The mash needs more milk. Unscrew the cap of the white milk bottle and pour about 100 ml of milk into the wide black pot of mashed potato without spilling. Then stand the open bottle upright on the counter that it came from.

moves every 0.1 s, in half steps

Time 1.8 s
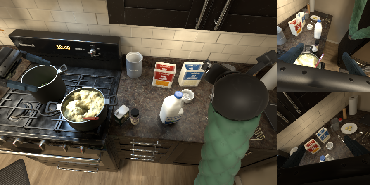C552 R572575333541546579582519446110e560664236 L423588338588547503503501400110e314664295

R503500497 L503500497500500500460
R503504503503498500500e510494498 L505498497504502501460
R502508515507496498500e520490475 L511500499511506502460
R502518537513492498500e504500471 L521502500519508503500
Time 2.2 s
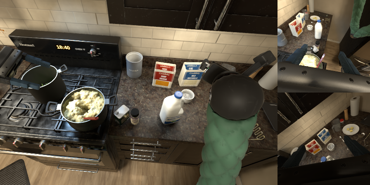C552 R572576336540543581583519448110e562664232 L424588338588547504500507400078e314663295

R501528562520486496500e470522482 L533504502522508506474
R500536582527482494500e477520469 L544506507523508507500
R498542597532480491500e490510460 L555508511525510508500
R500544601533480492500e506498463 L562510509525510511500
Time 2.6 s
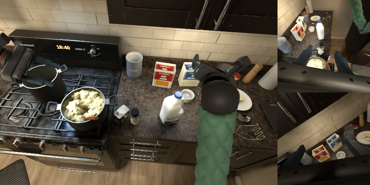C552 R571585356530524592590524464110e559667222 L434590340585551506492525403063e319661301

R500544603533478492500e524486473 L566512510525510514500
R500544601532476491500e532478491 L569512510525514514500
R501544599531476492500e547464504 L567512508527516515500
R502542600528474493500 L566512510527518518500
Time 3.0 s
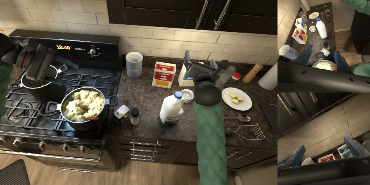C552 R570594379514501599596524486110e566661215 L448593343580559508478542412063e327656312

R504540599527472494500 L566512510528520519500
R506538590522472496500 L560512507525522520500
R509534577517470496500 L554510505522522517500e531466543
R513530562513470498500 L550508504519520514500e529472536
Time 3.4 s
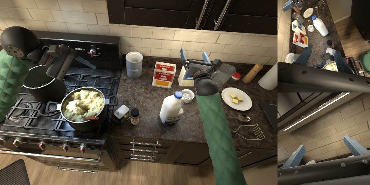C552 R571603399492486599597521510110e582646220 L461596346572568507458552426063e335648323

R515526540510472498500 L545506500519518514500e523470534
R516522522504474498500 L540506500517518515500e522468533
R515520513501476498500e575364548 L538506502515518513500e520470528
R515524508503472497500e558376556 L544508504517522515500e526466534
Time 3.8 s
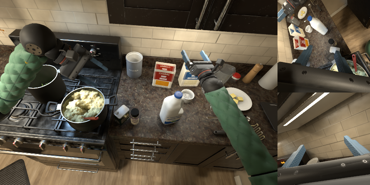C552 R574607405476483595594520528110e602617224 L469598346567574507445555438063e341641331

R515532498501464496500e546384559 L554510505521530518500e537454540
R522538484498458493500e532404557 L564512509523536523500e547446547
R521542473497456492500 L567512508523538523500e551442545
R516544466498458490500 L565512504520538523500e552444541
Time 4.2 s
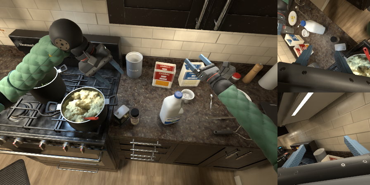C552 R578617402445485582581515557110e610595231 L483601349554584504421552468063e352629341

R512542462499458489500 L564510503520540523500e555442538
R510544458498458487500 L563510504518542521500e558442534
R510546458499458486500 L561510506516542522500e559444530
R507548458500460484500 L561510506514540520500e563444526
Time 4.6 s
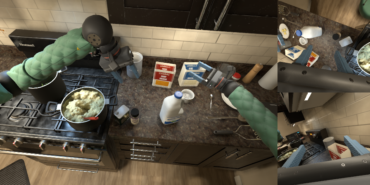C552 R580627394421492560560509580110e611592237 L498604351539592500408539502063e366616349

R506550460500460484500 L561512506513542522500e567444521
R505550461502460483500 L560512505511544521500e561428524
R502550462502460483500 L561510503510542519500e556410528
R502550459502460483500 L561508506508542521500e566418518
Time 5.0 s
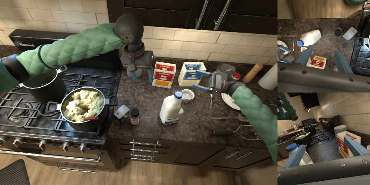C552 R582637387407501538538503593110e608595245 L510607353525597498408525531063e380599355

R502552459503460481500 L560508505507542519500e574434506
R502552459502460480500 L557508502505542518500e570422505
R500550460503460479500 L557508502504542517500e575426499
R499548462503462479500e461526593 L554506502505538515500e579448489
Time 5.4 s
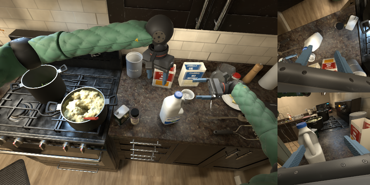C552 R584650379401515508508499600110e605598254 L524610355509599496421510560063e396582356

R497552460503462479500e457526595 L551506499505538512500e576442489
R499548462504462480500 L545504500506536508500e567438487
R499548465503464481500 L537502500506532505500
R500538473502472486500 L525502498504528501500
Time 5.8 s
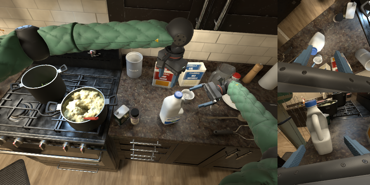C552 R586663370407530479478500598110e602598262 L536612356500600499442501581063e408569354

R497524482502480489500 L517502496503526500500
R496514489501490493500 L507500495503518500500
R498506493
R498502496
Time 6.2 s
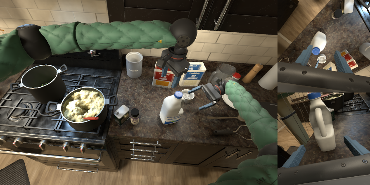C552 R586665368410534473472501596110e601599264 L538612356500600500451500587063e411568353

L500500497500500500500
hold
L501502498
hold
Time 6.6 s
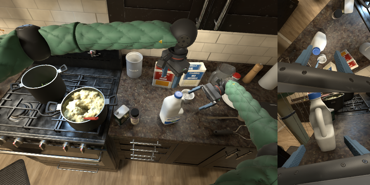C552 R586665368410534473472500596110e601599265 L538612356500600500451500587063e411568353

hold
L498502499
hold
hold
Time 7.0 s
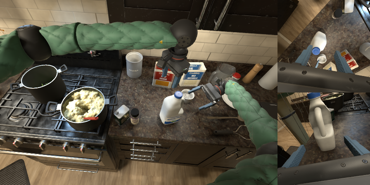C552 R586665369410534473472500596110e601599265 L538612356500600500451500587063e412568353

L497498495
hold
R497500495
R491508495
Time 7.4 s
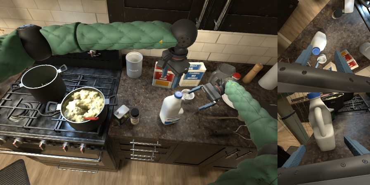C552 R586666369410534473472500596110e601599264 L538612356500600500451500587063e411568353

R481520494
R462540488500498500500
R445556481500496500500
R433558479501496498500
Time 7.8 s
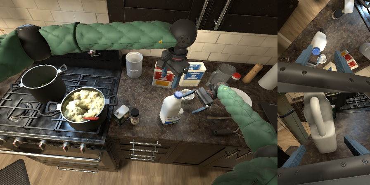C552 R577675366410534471470501595110e600603264 L538612356500600500451500587063e411568353

R433548479
R438536480
R448524481e474530536
R446516479
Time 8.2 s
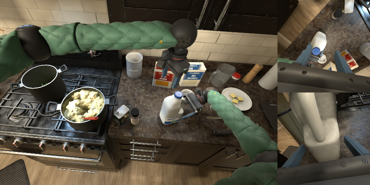C552 R563682362411534471469500595110e600605261 L538612356500600500451500587063e412568353

R448510481
R458508484
R468504488
R483500493
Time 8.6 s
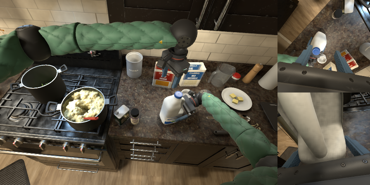C552 R555683359411534471469500595110e601606258 L538612356500600500451500587063e412568353

hold
hold
R500500497500498500460
R498500499500498500460
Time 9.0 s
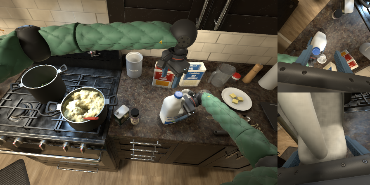C552 R555684359411534471469500595110e601606258 L538612356500600500451500587063e412568352

R498500499500500500460
R498500499500502500460
R498500496500500500490
R498500496500500500490
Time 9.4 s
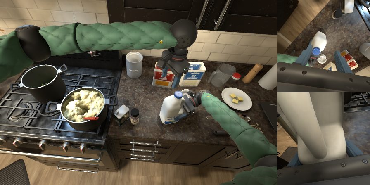C552 R555684359411534470469500595091e600606258 L538612356500600500451500587063e412568352

R500500497500500500490
hold
hold
hold
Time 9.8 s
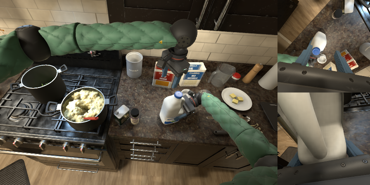C552 R555684359411534471469500595091e600606258 L538612356500600500451500587063e412568352

hold
R497490497
R497480497
R498462499
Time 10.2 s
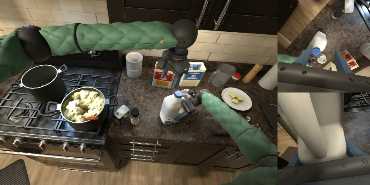C552 R555682359411534471469501595091e601606258 L539612356500600500451500587063e412568352

R500450497502500501500
R498452496
R497464495
R497480495
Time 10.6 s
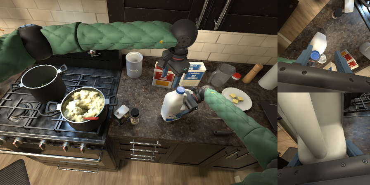C552 R555674359411534471469500595091e604601255 L538612357500600500451500587063e411568353

hold
hold
hold
R500498500
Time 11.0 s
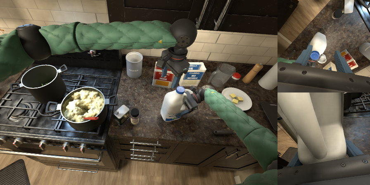C552 R555673359411535471469500595091e604601254 L538612356500600500451500587063e411568353

hold
hold
R500500500
hold
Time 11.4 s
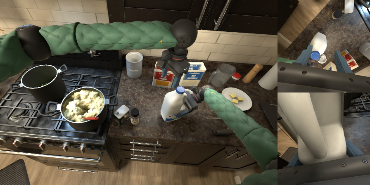C552 R555674359411534471469500595091e603601255 L538612356500600500451500587063e412568353

hold
hold
hold
R490490494
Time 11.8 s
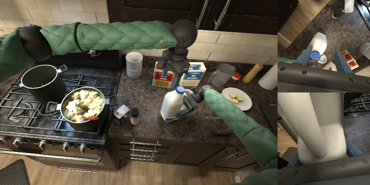C552 R555674360411534471469500595091e604601255 L538612357500600500451500587063e411568353

R478486492500502503500
R460480488499504502500
R441474485500506500500e486514525
R437470484500506500500e487512524
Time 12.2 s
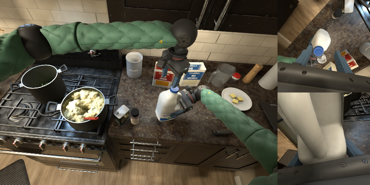C552 R545670357410534474472500596091e605599252 L538612356500600500451500587063e411568353

R441472485500506500500e486518525
R457482489e484524531
R474488493500502503500
hold
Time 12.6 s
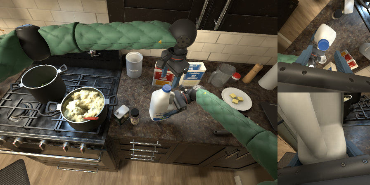C552 R536666355409534476474500597091e607597249 L538612356500600500451500587063e411568353

R500498500
R502500501
hold
L498502499
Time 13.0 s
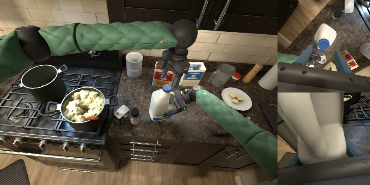C552 R536667356409534476474500597091e606598250 L538612356500600500451500587063e412568352

L497512495
L495524493
L494538492
L494546492
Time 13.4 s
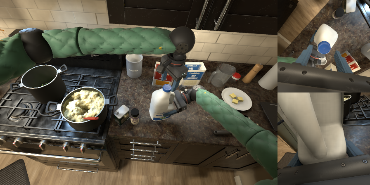C552 R536667356409534476474500597091e606597250 L538619356500600500451500587063e411571352

L494540492
L495528493
L498516493
hold
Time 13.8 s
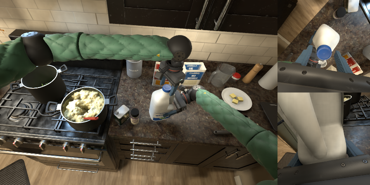C552 R536666356409534476474500597091e607597249 L538625356500600500451500587063e410574352

hold
L498500499500500500460
L498500499500500500460
L500500500500500500460
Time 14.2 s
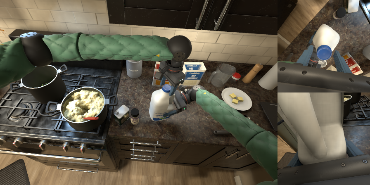C552 R536666355409534476474500597091e606597250 L538625355500600500451500587059e411574352

L500500500500500500460
L500500497500500500460
hold
hold
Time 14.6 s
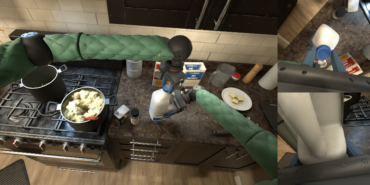C552 R536667356409533476474500597091e606598250 L538625356499600500451500587040e411574352

hold
hold
hold
L497498495500478500500e515522489
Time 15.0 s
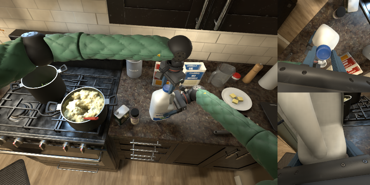C552 R536667356409533476474500597091e607597249 L538625356499600500449499586040e411574352

L497498495500452500500
L498498496501420498500
L498498499501396498500
R500496500498508499500 L500500497500390500500e522534484
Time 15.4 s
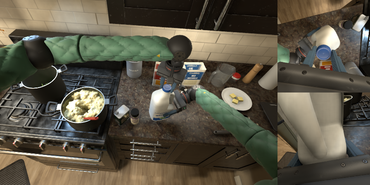C552 R536666356409534476474500597091e606597250 L538625356500600500408499540040e411577352

L498500496500390500500
R500498497 L498500496500394500500
L497500497500394500500
L497500497500392500500e519532485
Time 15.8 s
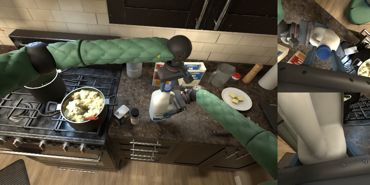C552 R536667356409534477475500597091e607597249 L538625356500600500405500469040e412582350

L497498497500394500500
L497498497500394500500
L497498495499396502500e523530483
L497498495499394502500
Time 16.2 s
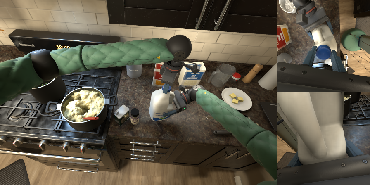C552 R536667356409535476475500597091e607597249 L538625356500600500466501406040e413589348

L498498493500392500500e523534480
L498498493499394502500
L495498493499394502500
L495498493499392502500e525534477
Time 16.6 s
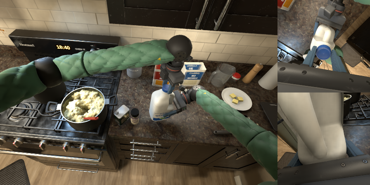C552 R536667356409535477475500597091e607597249 L538625356500600501536501407040e414595346

L497498495499392502500e527538473
L497500495499394502500
L498498493497396500500
L498498493498394499500e529532473
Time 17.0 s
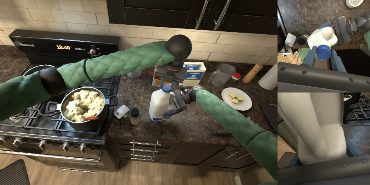C552 R536667355409535477475499597091e607597249 L538624356500600501596500472040e416604341

L498498493500392500500
L500498494497394500500e532532467
L500496494497396500500
L498496493500412500500e515496495
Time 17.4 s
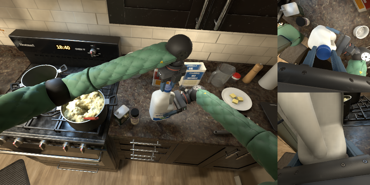C552 R536666356409534477475499597091e607597249 L538624356500600501591500541040e421612335

L498496493498432499500e500466518
L498496496498462499500e501464517
hold
hold
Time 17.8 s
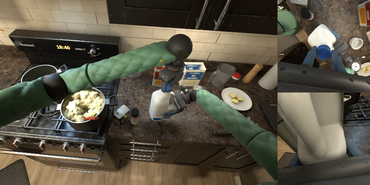C552 R536667356409534477475499597091e607597249 L538624356500600501573500569040e419608338

hold
L499486492e506470511
L499468492e503444524
L498442496e500410537
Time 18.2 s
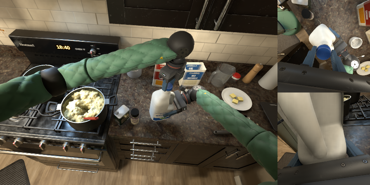C552 R536667356409534477475500597091e607597249 L538619355499600501573500568040e418603341

L494420498e494386543
L483404501498502499500e483368546
R497494497 L466406502500506497500e466368545
R491484498 L437428508501508496500e431386546
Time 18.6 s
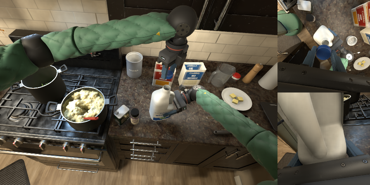C552 R536666356409534477475501597091e607597249 L533601357501600502575498566040e411576352

R483472498501500498500 L412456513501508493500e406410543
R470454501500500494500 L398480517501508493500e396458534
R459436504501500490500 L393494518501508493500
R448424508502500486500 L392504517501510493500
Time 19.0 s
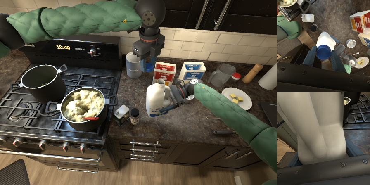C552 R529656357411540477475502597091e608593249 L512597361507600503578493562040e386563361

R441424510503502481500 L395504517504512493500
R436428513505502476500 L396506518504510493500
R433442516507502471500 L401506519502510494500
R429460517507502471500 L402506521504512495500
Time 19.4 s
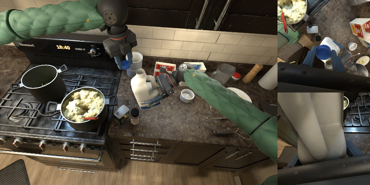C552 R513642360422559480477503597091e609587252 L488598365513599505583486555040e361567363

R429472517508502470500 L404506522504512495500
R425478519508502470500e469506587 L402508523502510494500
R420478518508502470500e462508595 L402508523504510493500
R418476518508502467500e457510601 L402508523504512493500
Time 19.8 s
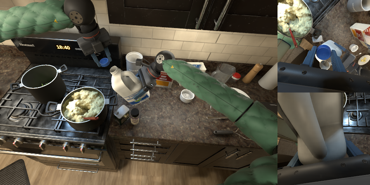C552 R498639363437576485479502598091e605586265 L468599370518598507585481548040e337571360

R419474514508502467500e452508604 L402506521505512494500
R424470511508502470500e447506603 L403506516505510494500
R431470506508500470500e442500606 L403506513507510492500
R448478505506500468500e442494603 L403506513507512492500e399544451
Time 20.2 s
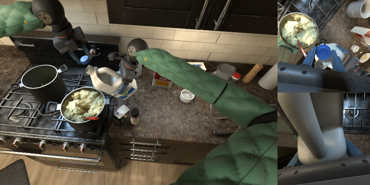C552 R480634367459590490481502598091e597585283 L446601376524597509588474540040e312574353

R466488505506500468500 L403506513507512492500e400544447
R487500502506498468500 L405508515507510492500e401532443
R504510501506498468500 L406508519505508494500
R517518502508500467500 L405508520505508494500
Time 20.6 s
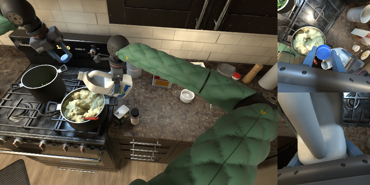C552 R476635369487599496481501598091e590581295 L420604380531594512589466530040e290579340

R520522502506500468500 L408510517507508492500
R517522499505498470500 L412506516507508492500
R514518499505498473500 L422506514505506494500
R511510496504500480500 L447504509504506495500
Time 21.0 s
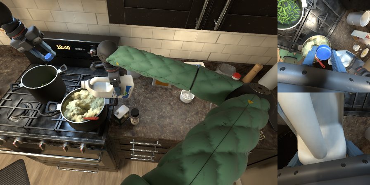C552 R479640370508600501481501598091e585580302 L403605384537592514589461524040e271581326

R510506495501500487500 L469504505
R507502495 L490498499503502500500
R505500497500500500500
R505496497 L505498497
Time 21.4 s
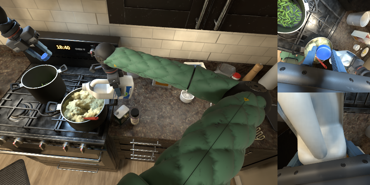C552 R480642370515599501481501598091e584580303 L398606385538591515589459522040e268581323

hold
hold
hold
hold
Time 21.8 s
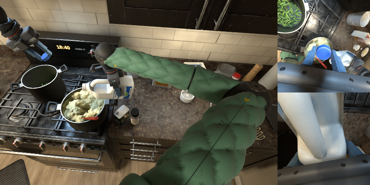C552 R480641370515599501481501598091e583580303 L398606385538591515589459522040e267581322

hold
R504494495 L507496495
R505494494 L508494494
hold
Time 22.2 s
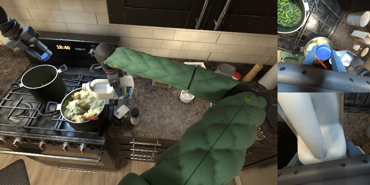C552 R480641369515599501481501598091e584580303 L398605385538591515589459522040e268581323

hold
hold
hold
R500494497
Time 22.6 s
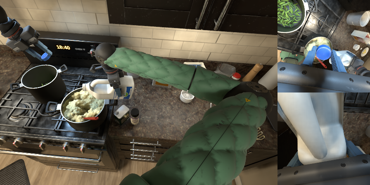C552 R480641369515599501481501598091e584580303 L399605385538591515589459522040e268581323

hold
R503494497500500500500
R503494497501500498500
R503492497501500496500
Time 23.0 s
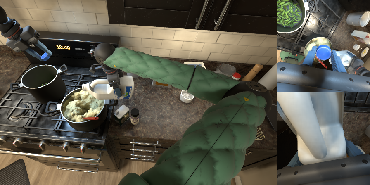C552 R480641369516599502481501598091e584580303 L398605385538591515589459522040e268581323

R501490496501500493500
R500490497502500491500
R500490497502500489500
R501490498503498487500
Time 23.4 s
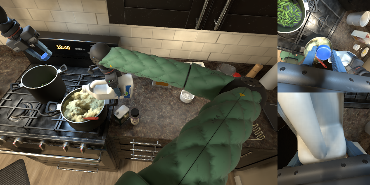C552 R480640369524597503481501598091e581579307 L399605385538591515589459522040e268581323

R500492497503498487500
R501490496502500489500e462494541
R503490497502500489500e464484541
R503490497502500491500e466478539
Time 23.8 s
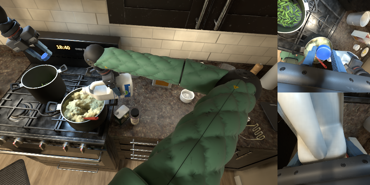C552 R480640369535594506481501598091e578576311 L398605385538591515589459522040e268581323

R501492496501500496500e470482535 Le506504502
Re471488530
L504498495
hold
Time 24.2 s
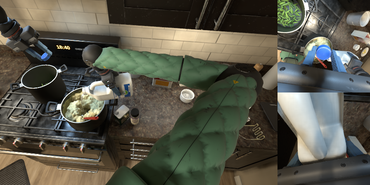C552 R480639369536593506481501598091e577572312 L399605385538591515589459522040e268580323

hold
hold
hold
hold
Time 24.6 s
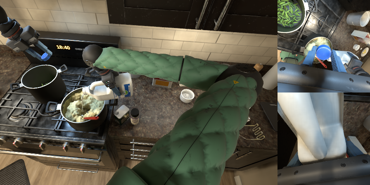C552 R480639369536593506481501598091e577572312 L399605385538591515589459522040e268581323

hold
hold
hold
hold
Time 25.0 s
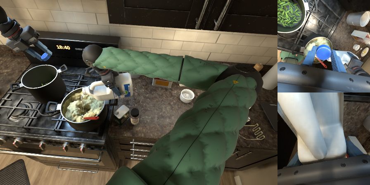C552 R480639369536593506481501598091e577572312 L398605385538591515589459522040e267581323

hold
hold
hold
hold
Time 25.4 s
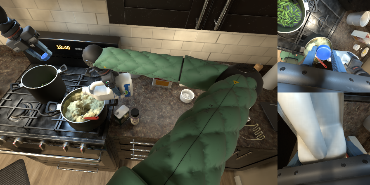C552 R480639369536593506481501598091e577572312 L399605385538591515589459522040e268581323

hold
hold
hold
hold
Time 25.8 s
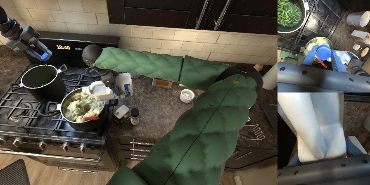C552 R480639369536593506481501598091e577572312 L398605385538591515589459522040e267581323

hold
hold
hold
hold
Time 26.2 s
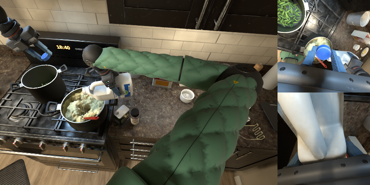C552 R480639369536593506481501598091e577572312 L399605385538591515589459522040e268581323

hold
hold
hold
hold
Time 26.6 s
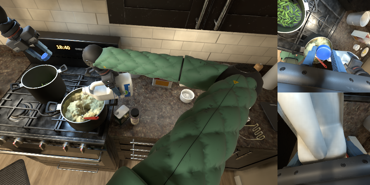C552 R480639369536593506481501598091e577572312 L399605385538591515589459522040e268581323

hold
hold
hold
hold
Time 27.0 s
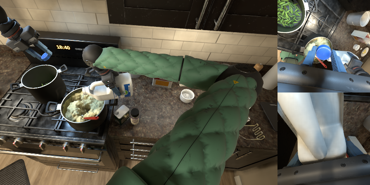C552 R480639369536593506481501598091e577572312 L399605385538591515589459522040e268581323

hold
hold
hold
hold
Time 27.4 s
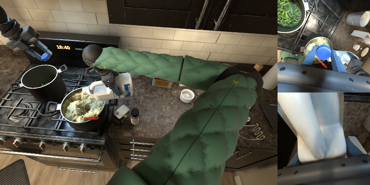C552 R480639369536593506481501598091e577572312 L399605385538591515589459522040e268581323

hold
hold
R500496497501500498500
Re469500529
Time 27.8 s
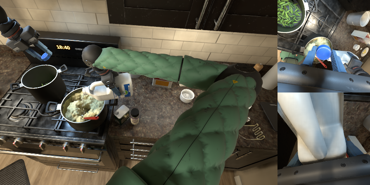C552 R480639369537593506481501598091e577572313 L399605385538591515589459522040e267581323

R500494497500500497500e471490530
Re471484530
hold
R501494496
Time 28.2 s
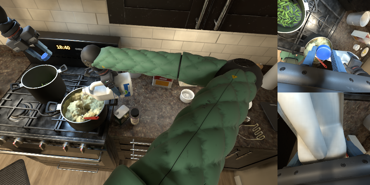C552 R480639369539592506481502598091e576569314 L398605385538591515589459522040e268581323

hold
hold
hold
hold
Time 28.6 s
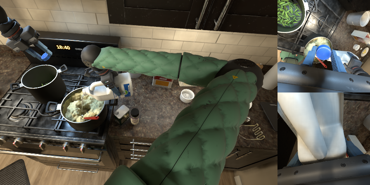C552 R480639369539592506481501598091e576569314 L399605385538591515589459522040e268581323

hold
hold
hold
hold
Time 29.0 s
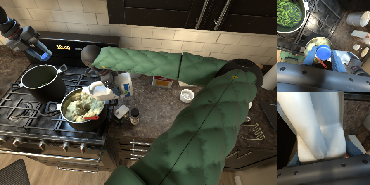C552 R480639369539592506481502598091e576569314 L398605385538591515589459522040e268581323

hold
hold
hold
hold
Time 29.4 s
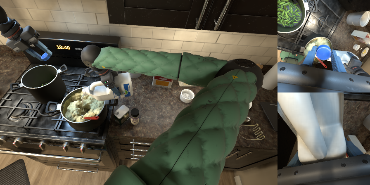C552 R480639369539592506481502598091e576569314 L399605385538591515589459522040e268581323

R503494497500500506500
R503494497499500513500
R503492497497502521500
R504488498495502530500
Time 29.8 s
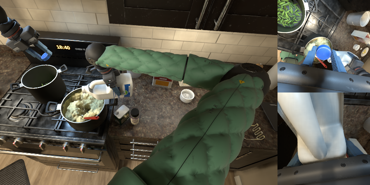C552 R480639369530595505481501598091e579570310 L398605385538591515589459522040e268581323

R503484497494500534500
R500484497495500536500 L505498497
R495484496495500536500 L515500495499500502500
R490482496494500537500 L529502494499500504500
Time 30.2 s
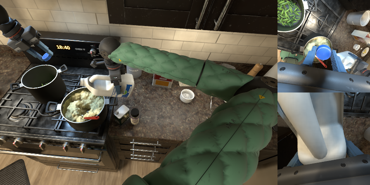C552 R479636369504600500481500598091e587573301 L400605384538591514589460522040e268581324

R488482495494500537500e501518493 L555506492498500509500
R488482495495502536500e501518493 L577512491495500512500
R500486494495500536500e506518487 L594514487494500513500
R518490492492500536500 L601514485495500514500
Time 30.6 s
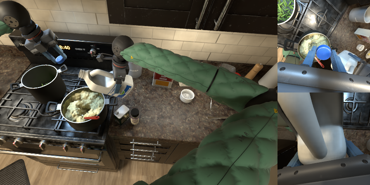C552 R477634368473596495481500598091e593575292 L417608383529595511592469523040e283582335

R543500490492500536500 L607516482495500514500e605506565
R566512489495500536500 L604518482495500514500e600504556
R585520484494500534500 L604520482497500513500e607508551
R595522485494500532500 L601522482497500513500e605512544
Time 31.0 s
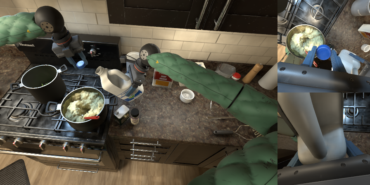C552 R489637367451587491481500598091e602578274 L437612380520598508595479524040e307581349

R598520488495500530500 L597526484495500512500e603512537
R600520489495502530500 L597530487495500512500
R600524489495502530500 L596532488496500510500
R600530489495500530500 L597536487496500510500
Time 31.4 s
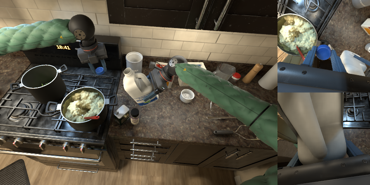C552 R513643364430570487481500598091e608580258 L461620377510599504596489525040e330582357

R596536488493500529500 L597540487498500509500
R591540487493500529500 L594544490498500509500
R590544486495500530500 L589550493498500509500
R587546486496500529500 L583556496498500506500
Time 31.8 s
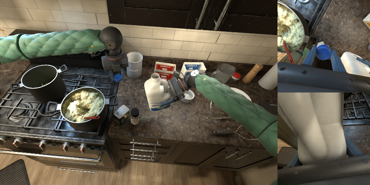C552 R534653362416552484481500598091e610584250 L482631376503600501597497525040e353585360

R584554486496500526500e482544530 L578566502499500504500
R577558488496500523500 L569572510500500503500
R569568488495500517500 L558580516500500503500
R555572489498500511500 L546582524
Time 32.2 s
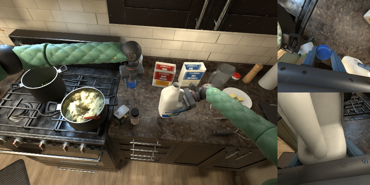C552 R550666360409538483482500598091e608590250 L496646379499600499597501525040e371591358

R536568492499500507500 L534586528
R521562492499500504500 L528590532
R504544493 L522590530
R497532495 L519594527
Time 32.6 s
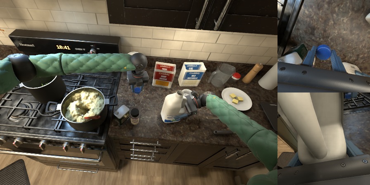C552 R556680360408534483482500598091e606597253 L504666386499600499597501525040e380599354

R495522496 L516594522
R497514497 L511594515
R500504497e472528550 L505592507
L500586500
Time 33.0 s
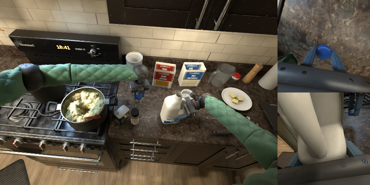C552 R555684359408534483482500598091e605599254 L507690390500600500597500525040e387608350

L497568500
L498548499
L498530499500500500500
L498520499
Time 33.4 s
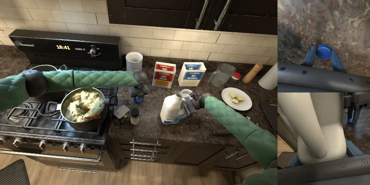C552 R556684359408534483482500598091e604599255 L507699390500600500597500525040e390613347

R498500499
hold
L498500499
hold
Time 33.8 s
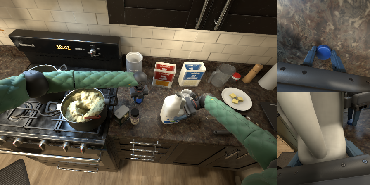C552 R556684359408534482481500598091e604599256 L507700390500600500597500525040e391614346

hold
hold
hold
hold
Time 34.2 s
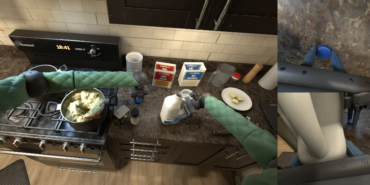C552 R556684359408534482481500598091e604600256 L507700390500600500597500525040e391614346

hold
hold
R497494497500500500500
hold
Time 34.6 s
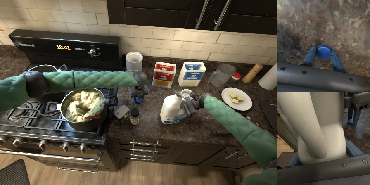C552 R555684359408534482481500598091e604600256 L507700391500600500597500525040e391614346

hold
hold
hold
hold
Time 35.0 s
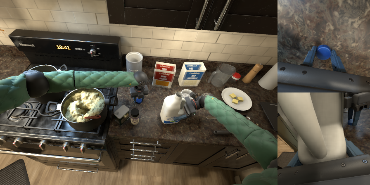C552 R555684360408534482481500598091e604599255 L508700391500600500597500525040e391614346

R495492496
hold
R498494496
hold
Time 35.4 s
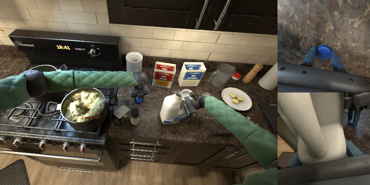C552 R555683359408534482481500598091e604599255 L507700391500600500597500525040e390613346

hold
hold
R497500497500500500519 L498500496500500500526
hold
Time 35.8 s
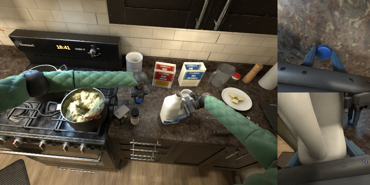C552 R555683359408534482481500598095e604599255 L507700391500600500597500525040e390614347

hold
L498500499
hold
hold
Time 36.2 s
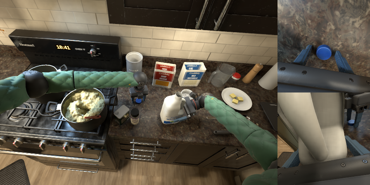C552 R555683359408534482481500598110e604599255 L507700390500600500597500525066e391614346

R506502500 L500496500
R516502503 L500486500
R532500506 L500472500
R556492509501500498500 L498452499
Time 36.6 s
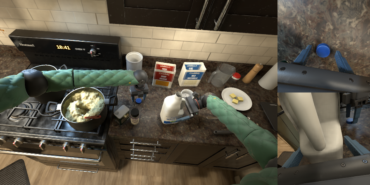C552 R559683360408534482481500598110e603600257 L507697391500600500597500525066e391612347

R574480512 L495434496501500498500
R584466513 L491416489505500494500
R577450512 L485408484511500491500
R559436506 L479412479516500485500
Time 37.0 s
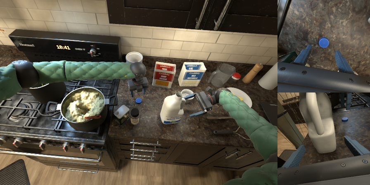C552 R579675364408534483482500598110e604598258 L506678389505600506597493525066e382605352

R538436502e483498549 L477420475519500482500
R521450500 L477428472519502482500
R511470496 L479440476517502483500
R504490495 L488462484512500489500
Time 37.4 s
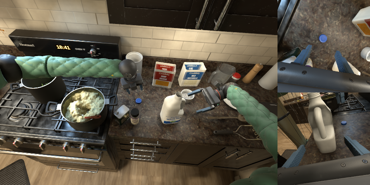C552 R583666364408535483481500598110e606592257 L501664384518596520595477522066e366601355

L495480490507500495500
L500496497501500498500
L503504503
hold
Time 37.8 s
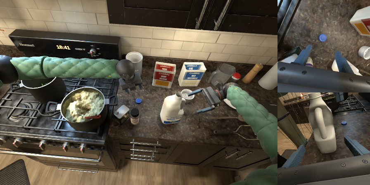C552 R583666364408535483481500598110e605594259 L501662383520596521594476522066e365601355

hold
L500500500
hold
R495494493 L492494493
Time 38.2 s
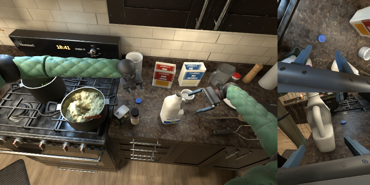C552 R584667366408535482481500598110e605594259 L502663385519596521595476522066e365601355

hold
hold
hold
hold
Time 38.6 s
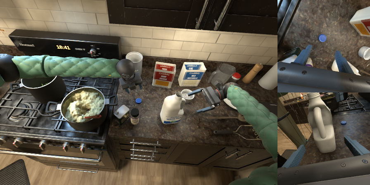C552 R584666365408535483481500598110e606593257 L501662384520596521594476522066e364601355

R498500496
hold
hold
hold
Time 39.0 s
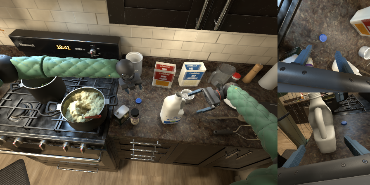C552 R583666364408535482481500598110e605593258 L500662383520596521594476522066e364601355

hold
hold
R498500499
hold
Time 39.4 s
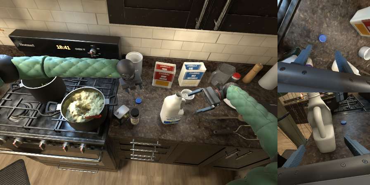C552 R584667365408535482481500598110e605594259 L501663384520596521595476522066e365601355

hold
hold
hold
hold
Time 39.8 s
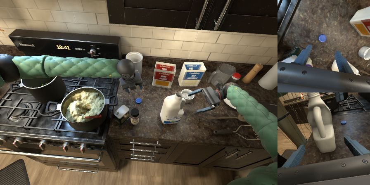C552 R584667365408535482481500598110e605593258 L501663384520596521595476522066e364601355

hold
hold
hold
R498500499
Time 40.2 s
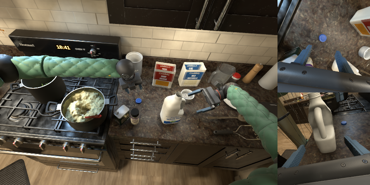C552 R583666364408535483481500598110e605593258 L500662384520596521594476522066e364601355

hold
hold
hold
hold
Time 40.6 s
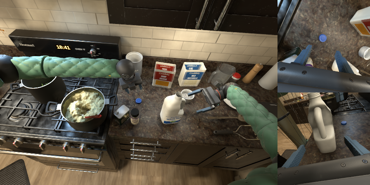C552 R583666365408535483481500598110e605594259 L501662384520596521595476522066e365601355

done
